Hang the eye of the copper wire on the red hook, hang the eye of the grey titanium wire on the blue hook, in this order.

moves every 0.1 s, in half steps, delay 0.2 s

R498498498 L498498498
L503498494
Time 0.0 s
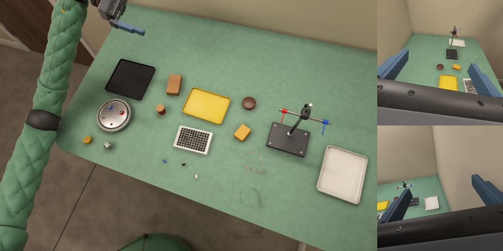C567 R572597185551516585586487451110e464546224 L459632384591526468464515408110e340700338

L517504486500500504500
R500498496 L541512472499498510500
L567524452499498516500
L589536432498496522500
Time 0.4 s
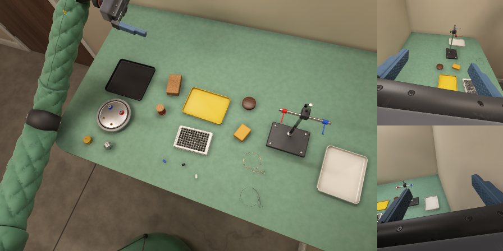C567 R572597185551516584586487451110e464546224 L462633383591528468463514408110e340700338

L606550413497494528500e536484503
L616562396497492530500e538474506
L622578381499490532500e544476504
L621592369501490534500e550476503
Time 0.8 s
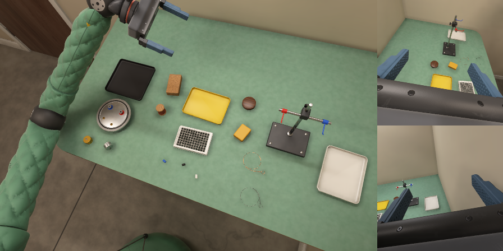C567 R572597185551516584586487451110e464546224 L481643368586542471465506407110e346698338

L614606358501488532500e556478501
L604614351503488530500e552474501
L586620353505488529500e550476499
L568622354506490525500e548474498
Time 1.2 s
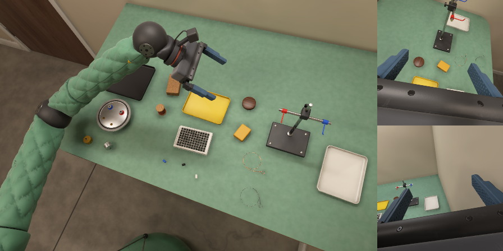C567 R572597185551516584586487451110e464546224 L503660345577559476470500404110e355692339

L549618366506490521500e542478498
L532614376504492518500e538480498
L518600393505494514500e539484496
L508584410503494512500e528488497
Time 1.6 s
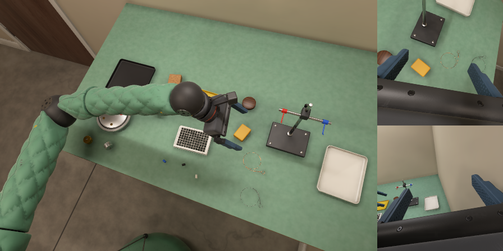C567 R572597185551516584586487451110e464546224 L519688312566574485479499402110e364686339

L502566430503496508500e524492496
L498546452501498506500e516496497
L497526470e508500499
L495508487
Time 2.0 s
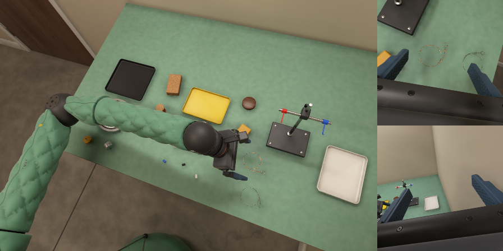C567 R572597185551516584586487451110e464546224 L521705295560579490483500401110e370682338

hold
hold
hold
hold
hold
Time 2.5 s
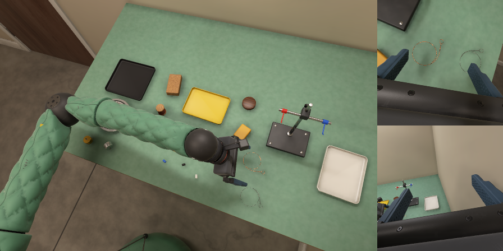C567 R572597185551516584586487451110e464546224 L521708293559580489483500401110e371682338

L498494498
L496492498
hold
hold
hold
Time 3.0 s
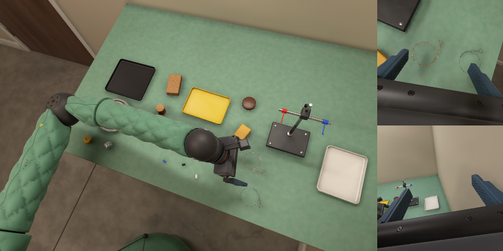C567 R572597185551516585586487451110e464546224 L521707293559580489483500401110e371682338

L502504498500500500460
L508512497500500498460
L514518495500500498460
L517522494500500498460
L519524494500500496460
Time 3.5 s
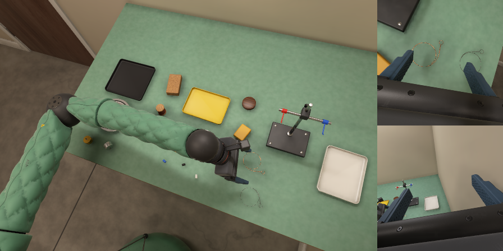C567 R572597185551516584586487451110e464546224 L522709292560579489483500401083e372683338

L521524494500500496460
L521524494500500496476
L521524492
L519524494498498496500
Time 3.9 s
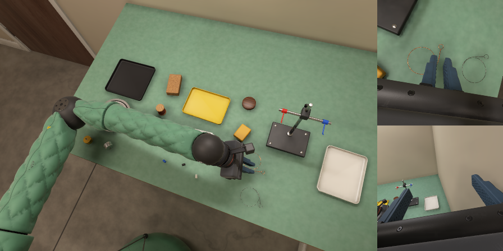C567 R572597185551516584586487451110e464546224 L527715291561578489483500401008e375686337

L516522496
L511518495
L508510497
L504506498
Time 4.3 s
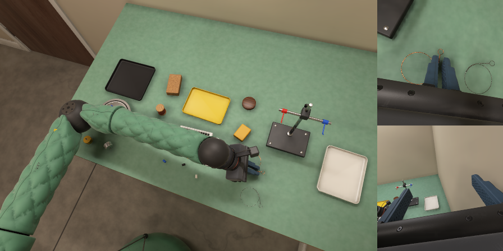C567 R572597185551516584586487451110e464546224 L531721290563577489484499401008e378691336

L502502498
L500500498
hold
hold
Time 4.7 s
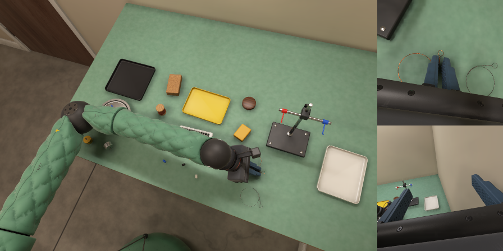C567 R572597185551516584586487451110e463546224 L532722290563577489484500401008e379692335

hold
hold
L498500498500500498492
hold
hold
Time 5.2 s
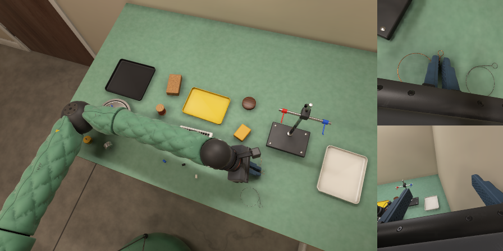C567 R572597185551516584586487451110e464546224 L532722290563577489484500401008e379692335

hold
hold
hold
L500486498502498500500
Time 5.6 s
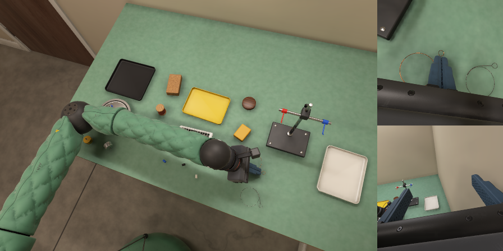C567 R572597185551516584586487451110e464546224 L532722290564576490484500401000e379692335

L500466500504496498500
L500434502507490495500
L497408506511482489500e503446506
L499392508515476487500e510436505
L503384514519474486500
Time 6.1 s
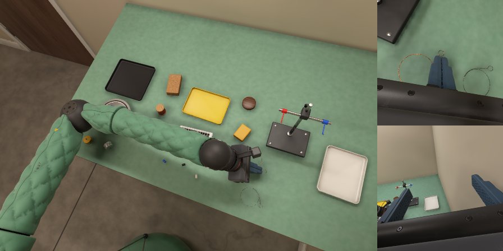C567 R572597185551516584586487451110e464546224 L533716291565576494487503401000e379689336

L506382521519472486500
L507384529520472484500
L509390535520470484500
L509400537520470484500
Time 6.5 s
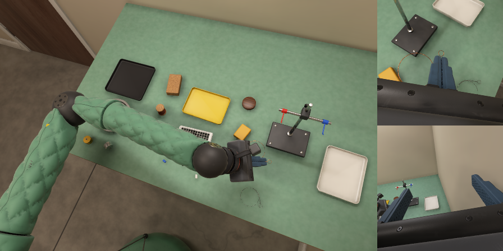C567 R572597185551516584586487451110e463547224 L534693294571569515506515401000e381675336

L512418541520472484500e521452492
L514436545520472484500e521464492
L514458545517476488500
L510480539513482491500
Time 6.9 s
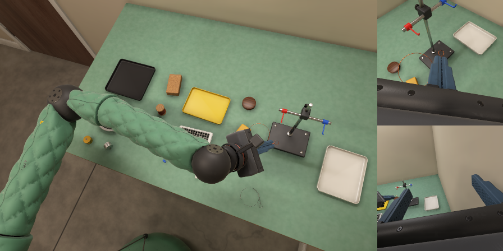C567 R572597185551516584586487451110e463547224 L536674301573557538528526408000e385663335

L507492529509488493500
L504498518
L499498506502498498500
hold
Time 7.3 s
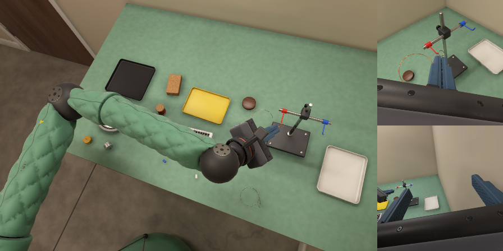C567 R572597185551516584586487451110e463546224 L539668309571548552541532415000e388660334

hold
hold
L500502500
L500506504
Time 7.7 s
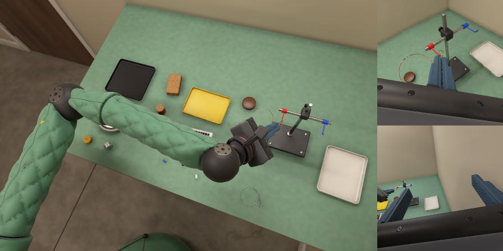C567 R572597185551516584586487451110e463546224 L539669311570546554543532416000e388661334

L499510506
L499512508504500498500
L499512506508500497500
L499512506514500495500
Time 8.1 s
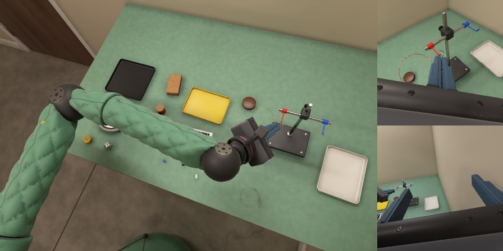C567 R572597185551516584586487451110e463546224 L540670312570546554543532416000e388662334

L501508506517500494500
L501508506519500492500
L499504506517500494500
L500502504513500495500
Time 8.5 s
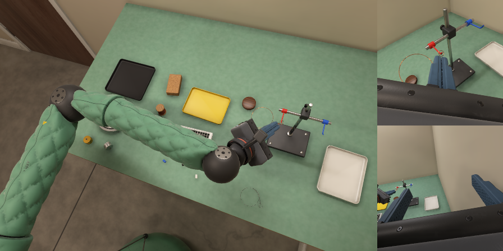C567 R572597185551516584586487451110e463546224 L540673314572539558544538419000e388664334

L500498502506500497500
hold
hold
L496496498500500500516
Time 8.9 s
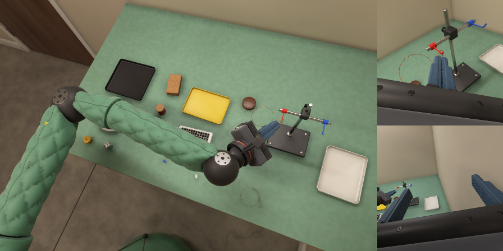C567 R572597185551516584586487451110e463546224 L541674315573531561546544423000e388665334

hold
hold
hold
hold
hold
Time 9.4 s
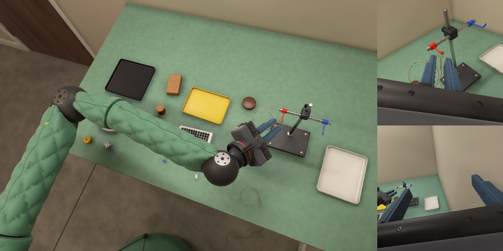C567 R572597185551516584586487451110e463546224 L541674315573531561546544423016e387665335

L493496489500502500500e500498500
Re505504511 L490498477500506502500e496494502
L485500464499514506500
L484506458499522512500
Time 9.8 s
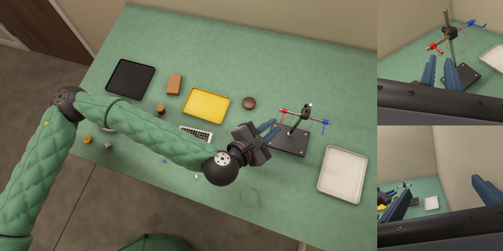C567 R572597185551516584586487451110e463546224 L541674314573531560545544422016e387665335

L484504460499528516500
L485510462498532518500
L487514465498534518500
L489516467498536518500e471478505
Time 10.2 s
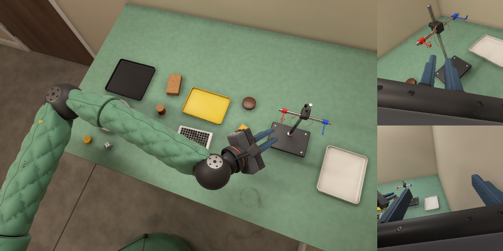C567 R572597185551516584586487451110e463546224 L538676306578537550531546417016e383662336

L489518467498536518500e474470504
L489520467498536518500
L489522469498536518500
L489522471498534518500
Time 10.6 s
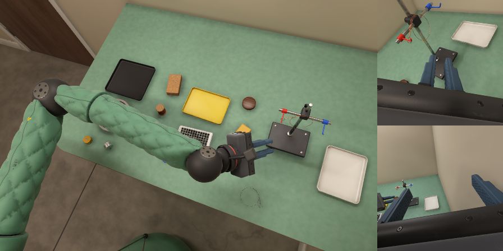C567 R572597185551516584586487451110e463546224 L536680300583548529503548412016e377656337

L489524469498534518500
L491526469498536518500
L491526469498536520500
L491528469498536520500
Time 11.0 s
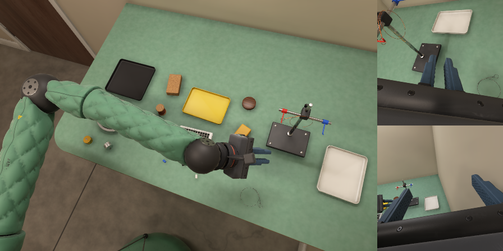C567 R572597185551516585586487451110e463546224 L534685293580559508475546415016e374650337

L491528469498534518500
L491530471498534518500
L493530471498536518500
L492530473498536518500
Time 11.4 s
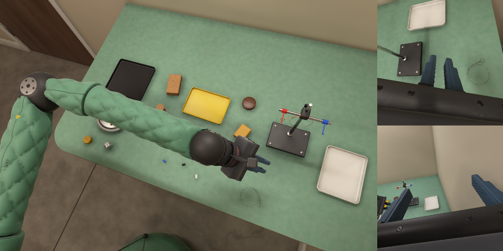C567 R572597185551516584586487451110e463546224 L533691288572568491452541422016e376648336

L492530473498536518500
L492530473498534518500
L494528473498534520500
L494528473498534520500
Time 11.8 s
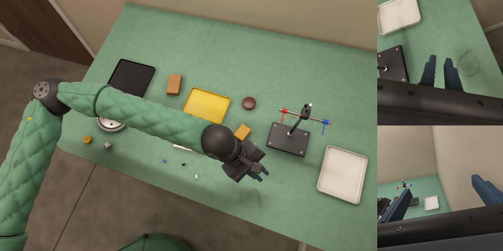C567 R572597185551516584586487451110e463546224 L532698282556577471427531439016e381655336

L494528475498534518500
L494530475498536518500
L496528478498536518500
L496528478500534518500
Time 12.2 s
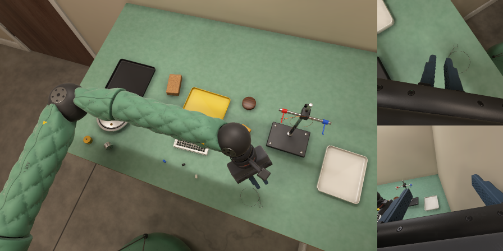C567 R572597185551516584586487451110e463546224 L531705277537583458411519459016e390662334

L496526482500534518500
L497522484499530516500
L497516488499522512500
L497510492499514508500
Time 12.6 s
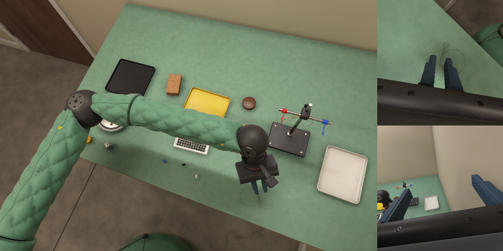C567 R572597185551516584586487451110e463546224 L531711273514586451402507483016e400666330

L496502496502508504500
hold
hold
hold
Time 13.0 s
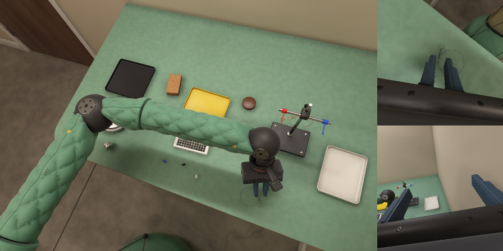C567 R572597185551516584586487451110e463546224 L531714271503586450400500495016e406668327

L499508492e506504497
L499522484500502500500
L500530480
L500528480
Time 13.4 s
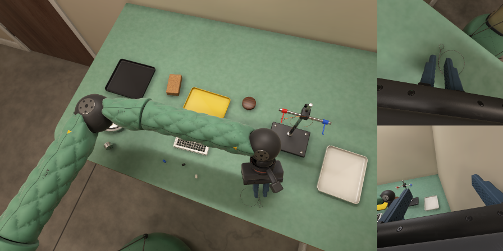C567 R572597185551516584586487451110e463546224 L531715271502587450400500495016e407667327

L497522484
L497514490
hold
hold
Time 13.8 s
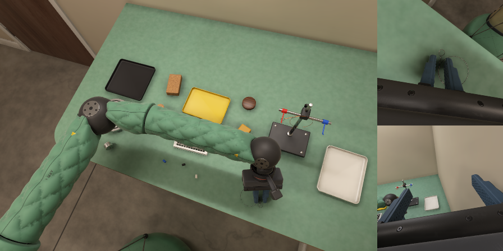C567 R572597185551516585586487451110e463547224 L531722266501587450400499496016e408670326

hold
L498496498500500500484
hold
hold
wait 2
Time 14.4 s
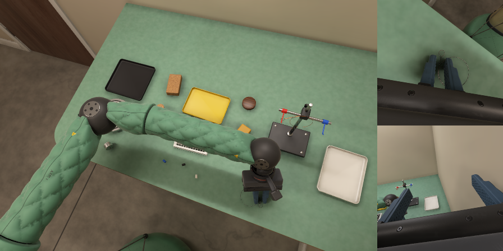C567 R572597185551516584586487451110e463547224 L531722266501587450400499496011e408671326

hold
hold
L498498500
hold
hold
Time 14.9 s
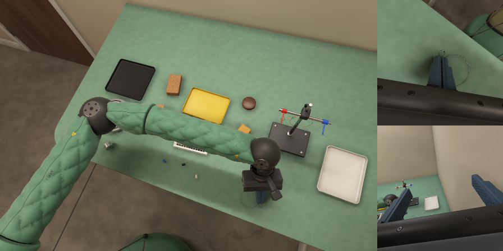C567 R572597185551516584586487451110e463547224 L531722266501587450400499496000e408671326

hold
L498496500500500498515
hold
hold
hold
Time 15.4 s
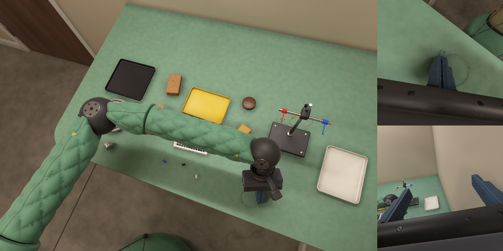C567 R572597185551516584586487451110e463547224 L531722266502587450400500496000e408671326

hold
hold
hold
L498484500500498500500
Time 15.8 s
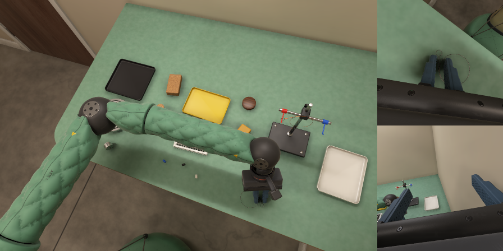C567 R572597185551516584586487451110e463547224 L531722267502587450400500496015e408671326

L500472502500494500500
L499456508500486500500
L501448512500476500500
L503442516500466498500
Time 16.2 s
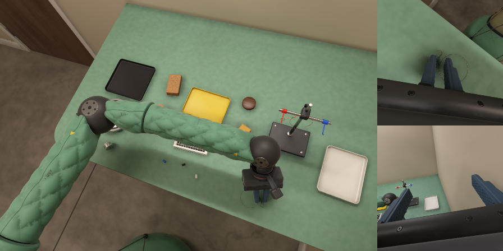C567 R572597185551516584586487451110e463547224 L531719267503587450400500493015e408670326

L502444520500462498500
L504444526498460498500
L507442529498460498500
L509442531498460500500e477456506
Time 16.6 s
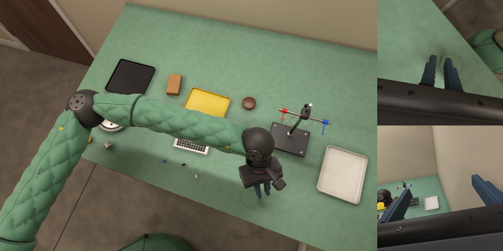C567 R572597185551516584586487451110e463547224 L532708271516587452405501470015e402663329

L509442533500460500500
L509440537500460498500
L508442539500460498500
L510442543500460498500
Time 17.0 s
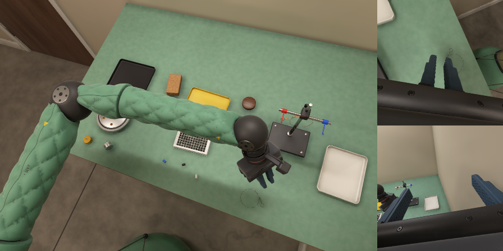C567 R572597185551516585586487451110e463546224 L535696278529586458417501444015e397652330

L510444543500462498500
L510444545498462498500
L512444545500460498500
L514444545500460498500
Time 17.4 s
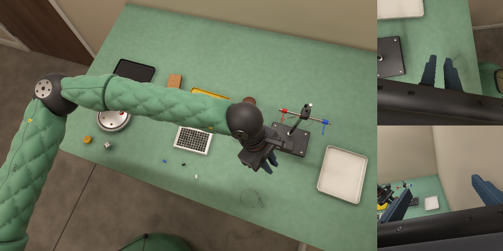C567 R572597185551516584586487451110e463546224 L537685287541586468436501423015e392642330

L514448545500460498500
L514452547500460498500
L514452547500460498500e504448480
L514454545500460500500
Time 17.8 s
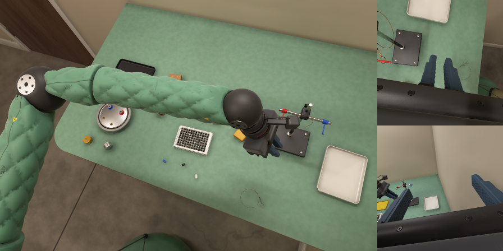C567 R572597185551516584586487451110e463546224 L540675297549585481461501408015e389631328

L514458545500460500500
L514464541500460498500
L516468544500460498500
L514472541500460498500
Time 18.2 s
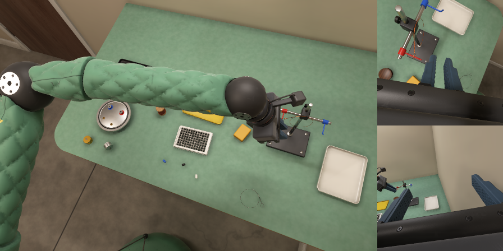C567 R572597185551516584586487451110e463546224 L543667305552585493485501401015e389619324

L515478538500460498500
L515484536500460498500
L517490532500460498500
L517498532500464498500
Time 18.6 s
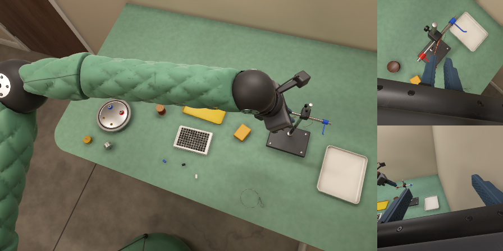C567 R572597185551516584586487451110e463546224 L548662315553584510518500402015e392610318

L518504528500466500500
L514510523500476500500
L511508515502484500500
L503504508
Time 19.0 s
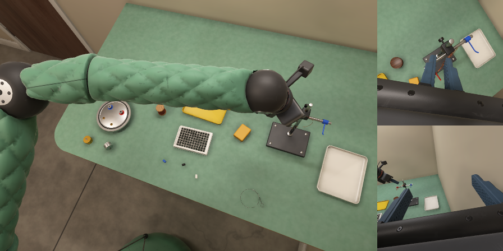C567 R572597185551516584586487451110e463546224 L551662321550584521539500408015e398605312

hold
hold
hold
L500504498500500498485
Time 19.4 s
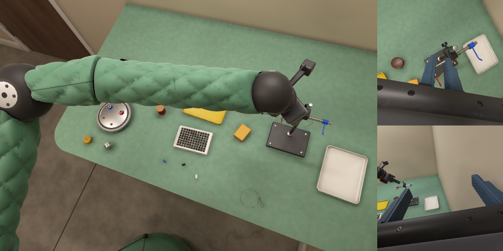C567 R572597185551516584586487451110e463546224 L553664324548584525546500411015e400604310

L504512500
L506520501500500500500
L506520501
L502518496e518514500
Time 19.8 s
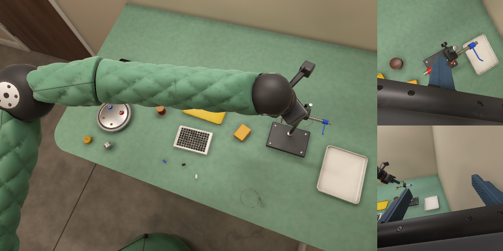C567 R572597185551516584586487451110e463546224 L554666324549584525546500411000e401605311

L499514494
L495506487
L494500483
L494496481
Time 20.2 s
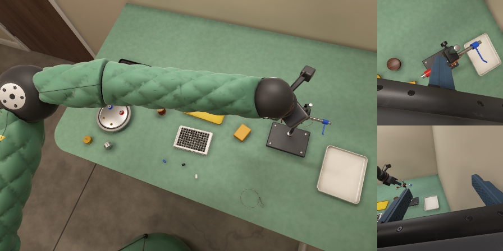C567 R572597185551516585586487451110e463546224 L555670323548584525546500411000e403606310

L494496481
L494496481
L493496485
hold
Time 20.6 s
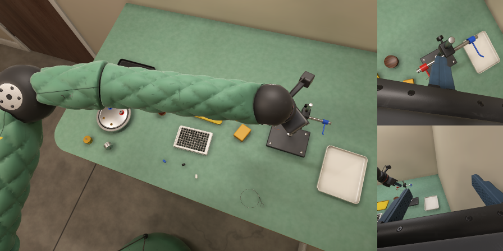C567 R572597185551516584586487451110e463546224 L554670320548584525546500411000e402604310

hold
hold
hold
hold
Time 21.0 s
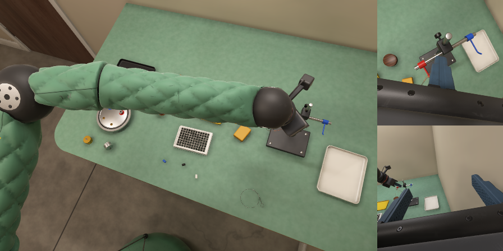C567 R572597185551516584586487451110e463546224 L554670318548584525546500411000e402604310

hold
hold
hold
hold
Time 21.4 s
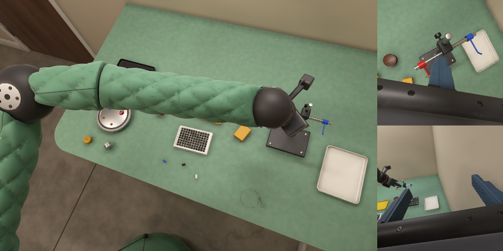C567 R572597185551516584586487451110e463546224 L554670318548584525546500411000e402604310

hold
L493492487500502500516
L488488477500506500500
L481486464500514500500
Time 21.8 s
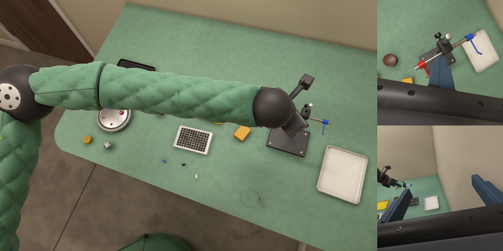C567 R572597185551516584586487451110e463546224 L554670318548584525546500411000e402604310

L478488456500522500500
L476498456500530500500
L478508458500536500500
L478518460500538502500
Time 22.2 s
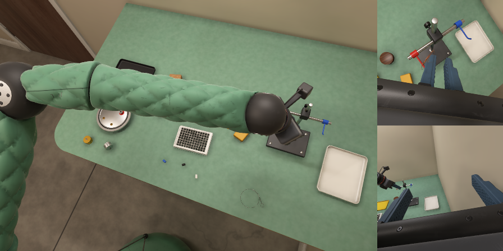C567 R572597185551516585586487451110e463546224 L550668311551584519535500406016e398603311

L477522462500540502500
L475530462500540502500
L475534462500538500500
L475538462500538500500
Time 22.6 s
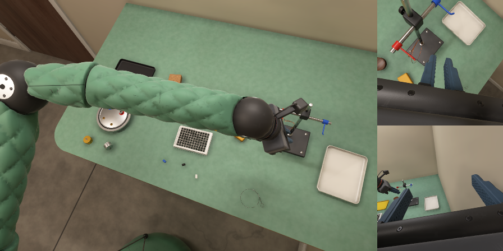C567 R572597185551516584586487451110e463546224 L546673303553585505508501400016e393610318

L475540462500540500500e493564530
L475544464500540502500
L477544464500540502500
L477540462500538500500
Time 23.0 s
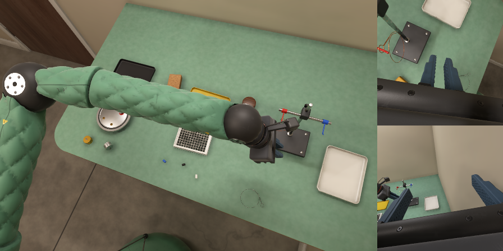C567 R572597185551516585586487451110e463546224 L542680296553585493484501401016e390621324

L477538464500538500500
L477538466500538502500
L479536466500538502500
L479536466500538502500
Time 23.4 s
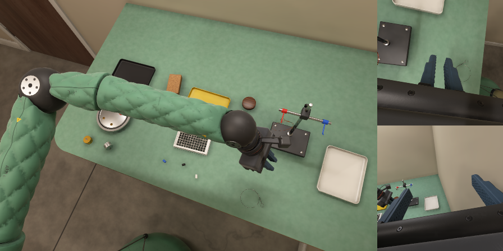C567 R572597185551516585586487451110e463546224 L537691288547585477454501411016e389633329

L481536468500538500500
L483536468500540500500
L483536468502540502500
L485536470502538502500
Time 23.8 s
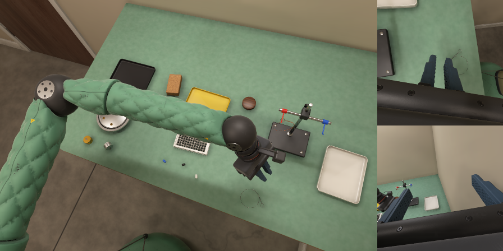C567 R572597185551516585586487451110e463546224 L534699282538586465432501427016e390645331

L486534473500538502500
L490534475500538500500
L492530475500538500500
L494528477500536502500e533536489
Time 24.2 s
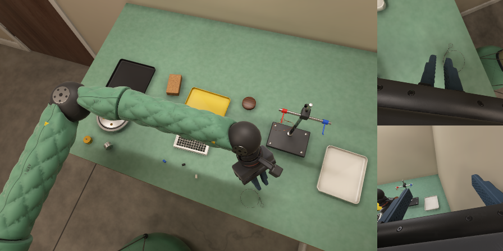C567 R572597185551516584586487451110e463546224 L531706277528586458416501446016e394656331

L496526482500534502500
L497518486502526500500
L497512490502518500500
L496502496
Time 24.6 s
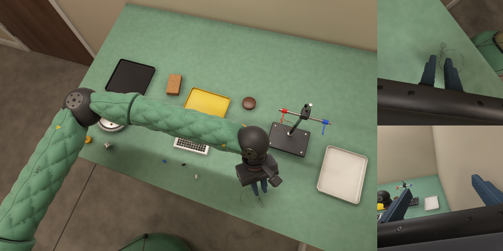C567 R572597185551516584586487451110e463546224 L530713272514586451404500472016e400662330

hold
L498496498500500500500
hold
hold
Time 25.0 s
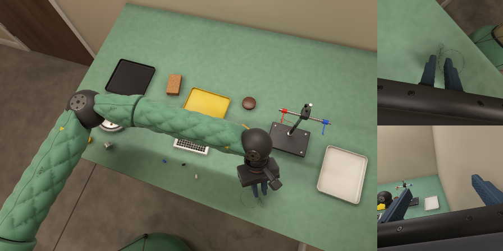C567 R572597185551516584586487451110e463546224 L530714271512587451403500477016e402664329

hold
L496498500
L496504496
L499514490
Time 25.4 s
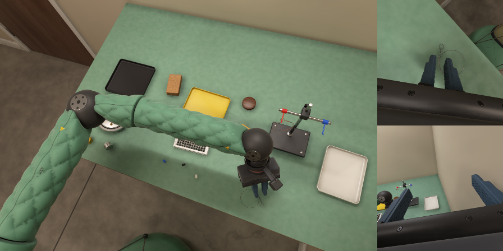C567 R572597185551516584586487451110e463546224 L531714271511587451403500477016e402664329

L502524482
L504530480
L504526482
L501516488
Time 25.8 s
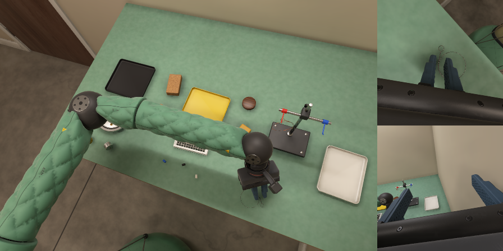C567 R572597185551516584586487451110e463546224 L531718269511587451403500477016e403666329

L499508492
hold
hold
hold
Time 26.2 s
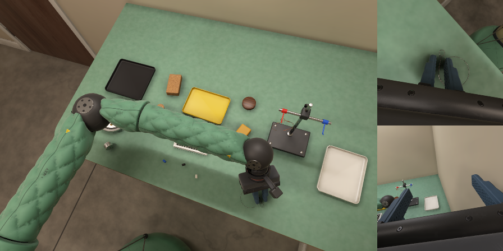C567 R572597185551516584586487451110e463546224 L532722267511587451403500477016e404668328

hold
hold
hold
L496496500500502500484
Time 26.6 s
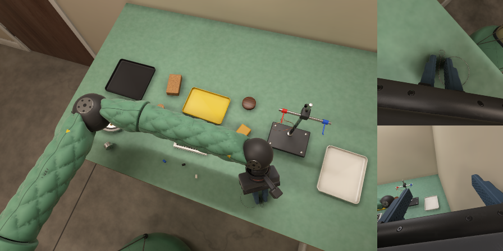C567 R572597185551516584586487451110e463546224 L532722267511587451403500477016e404668328

hold
L498496500500500500500
hold
L498498498
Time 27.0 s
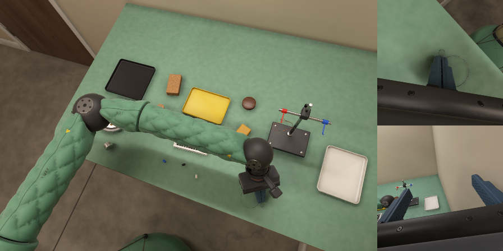C567 R572597185551516584586487451110e463546224 L531722267511587451402500478000e404668328

hold
hold
hold
hold
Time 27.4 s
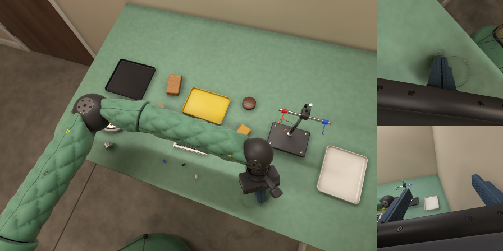C567 R572597185551516584586487451110e463546224 L532722267511587451403500478000e404668328

hold
L498486500500498498500
L500472500500494496500
L504458502503484494500
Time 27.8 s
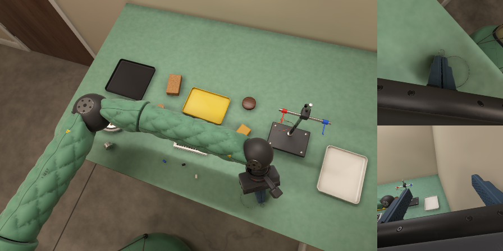C567 R572597185551516584586487451110e463546224 L532722267511587451403500477000e404668328

L506450503503476492500
L509446507503468490500e477458508
L513448509503464488500
L515446513505462486500
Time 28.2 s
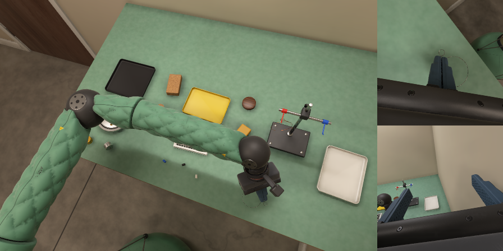C567 R572597185551516585586487451110e463546224 L533715268519587454405503468000e401664329

L519448514505462486500
L520446518505464486500
L522446520503464486500
L524444522503462486500
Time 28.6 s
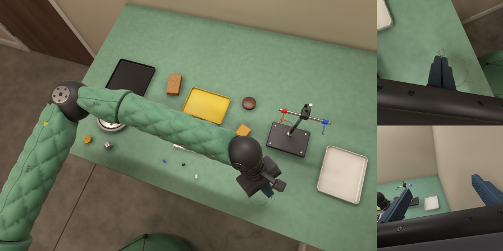C567 R572597185551516584586487451110e463546224 L537704271539585465420514442000e396652330

L526446523505462486500
L528446523505462486500
L528448525505462486500
L528450527505464486500
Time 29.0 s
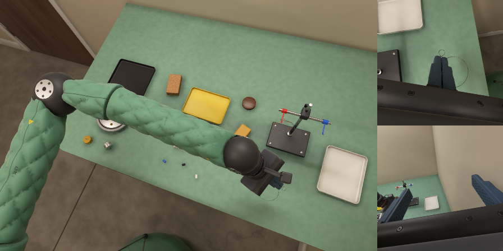C567 R572597185551516584586487451110e463546224 L542693276555582481440522423000e394639328

L527450529505464486500e513440473
L529452531505462486500e517442469
L529452529505462486500e521450470
L529456529505462486500e527458468
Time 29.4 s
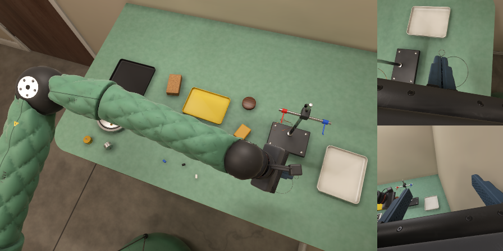C567 R572597185551516584586487451110e463546224 L548684281564577497461529413000e395624323

L527460529505464488500e529466471
L527462531503462486500e531474471
L525466530503462486500
L523472530505462486500
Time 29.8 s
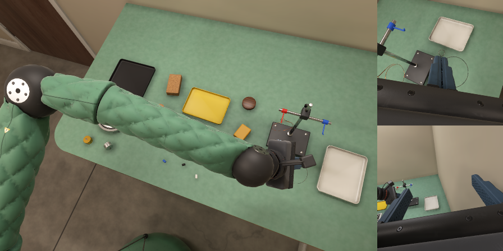C567 R572597185551516584586487451110e463546224 L556675288569570520492534406000e399614317

L523474530505462486500
L520482528505464486500
L517486530505464488500
L516490528505468490500
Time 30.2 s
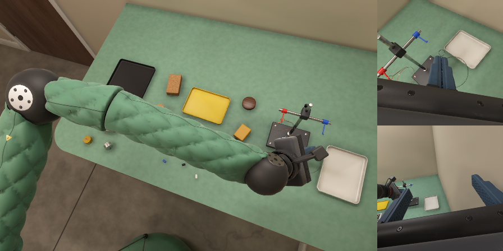C567 R572597185551516584586487451110e463547224 L561670295567563540520536409000e406609311

L514496525505472490500
L508500521503482492500e530506485
L503502514502490496500e521506492
hold
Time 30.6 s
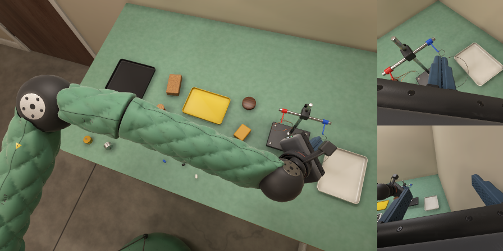C567 R572597185551516584586487451110e463547224 L565669300562557554540536416000e413609306

L498498500
hold
hold
L498500500
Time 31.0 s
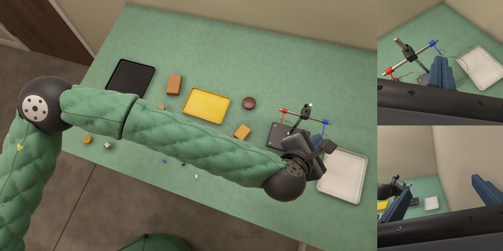C567 R572597185551516584586487451110e463546224 L565670302560556557544537418000e415608305

L500504502
L499510506
L501512508502500498500
L499512508508500497500
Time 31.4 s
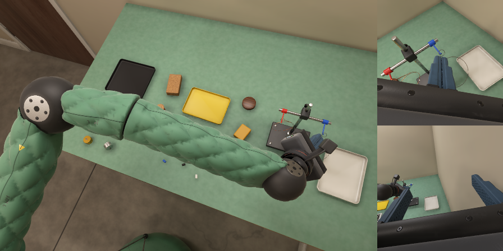C567 R572597185551516584586487451110e463546224 L566671302560556557544537418000e415609305

L499510506514500495500
L501508506519500494500
L501504506519500492500
L501502506517500494500
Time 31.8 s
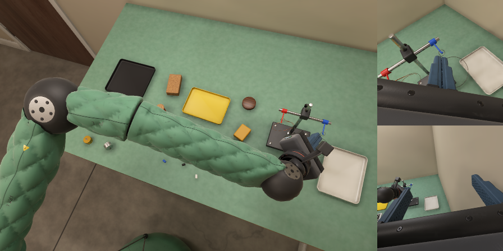C567 R572597185551516584586487451110e463546224 L566674304561550561545541421000e416610305

L500500504513500495500
hold
L496498500502500498500
hold
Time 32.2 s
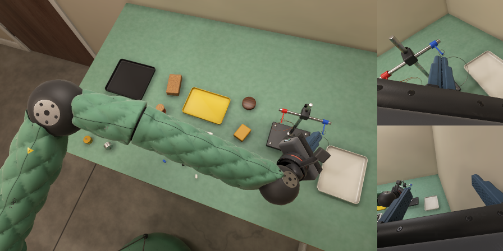C567 R572597185551516584586487451110e463546224 L567675306563541566547547425000e418611304

hold
L498496500500500500530
hold
hold
hold
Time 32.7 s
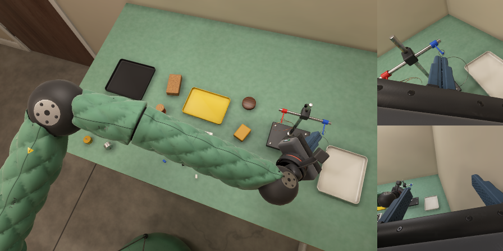C567 R572597185551516584586487451110e463546224 L567675306563541566547547426000e418611304

L496496496
L493494487e507500495
L488492475e507496493
L480488456e505490490
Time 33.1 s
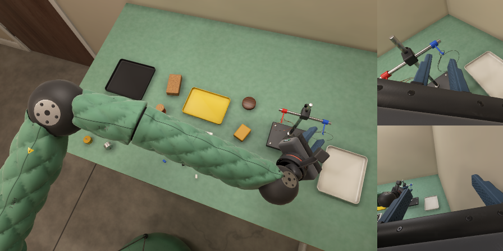C567 R572597185551516584586487451110e463546224 L567675306563541566547547425030e418611304

L473484439e505488488
L470482429e505484484
L472482431e507486485
L479486446e507490489
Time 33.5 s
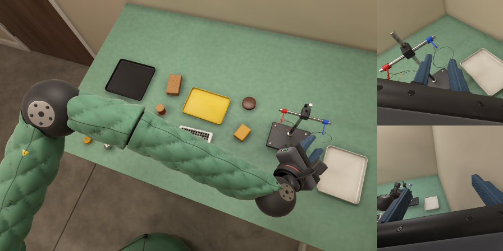C567 R572597185551516584586487451110e463546224 L564674298563541566547547425030e418607302

L485492466
L492496483
hold
hold
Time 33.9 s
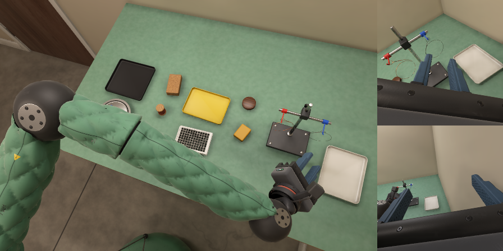C567 R572597185551516585586487451110e463546224 L560671287563541566547547425030e418603299

hold
hold
hold
hold
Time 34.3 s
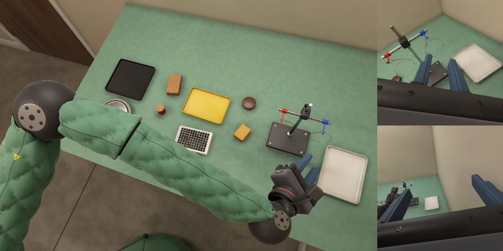C567 R572597185551516584586487451110e463546224 L559672286563541566547547425030e418603299

hold
hold
hold
hold
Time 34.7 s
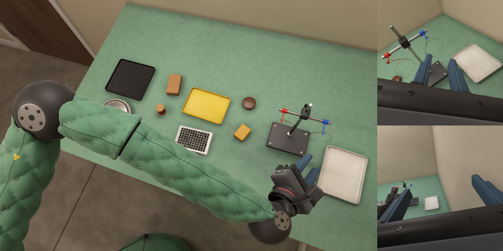C567 R572597185551516584586487451110e463546224 L560671286563541566547547425030e418603299

hold
hold
hold
hold
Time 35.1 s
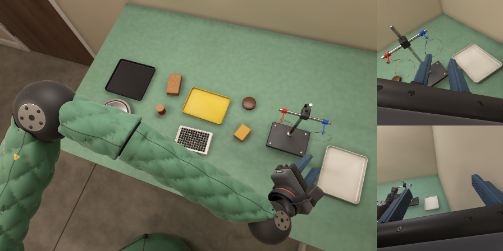C567 R572597185551516584586487451110e463546224 L560671286563541566547547425030e418603299

hold
hold
hold
hold
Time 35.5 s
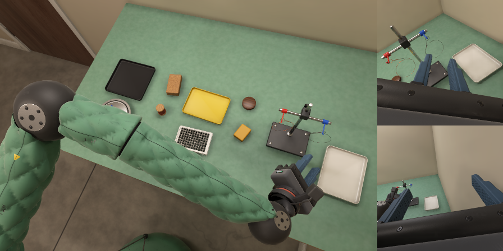C567 R572597185551516584586487451110e463546224 L560671286563541566547547425030e418603299

done
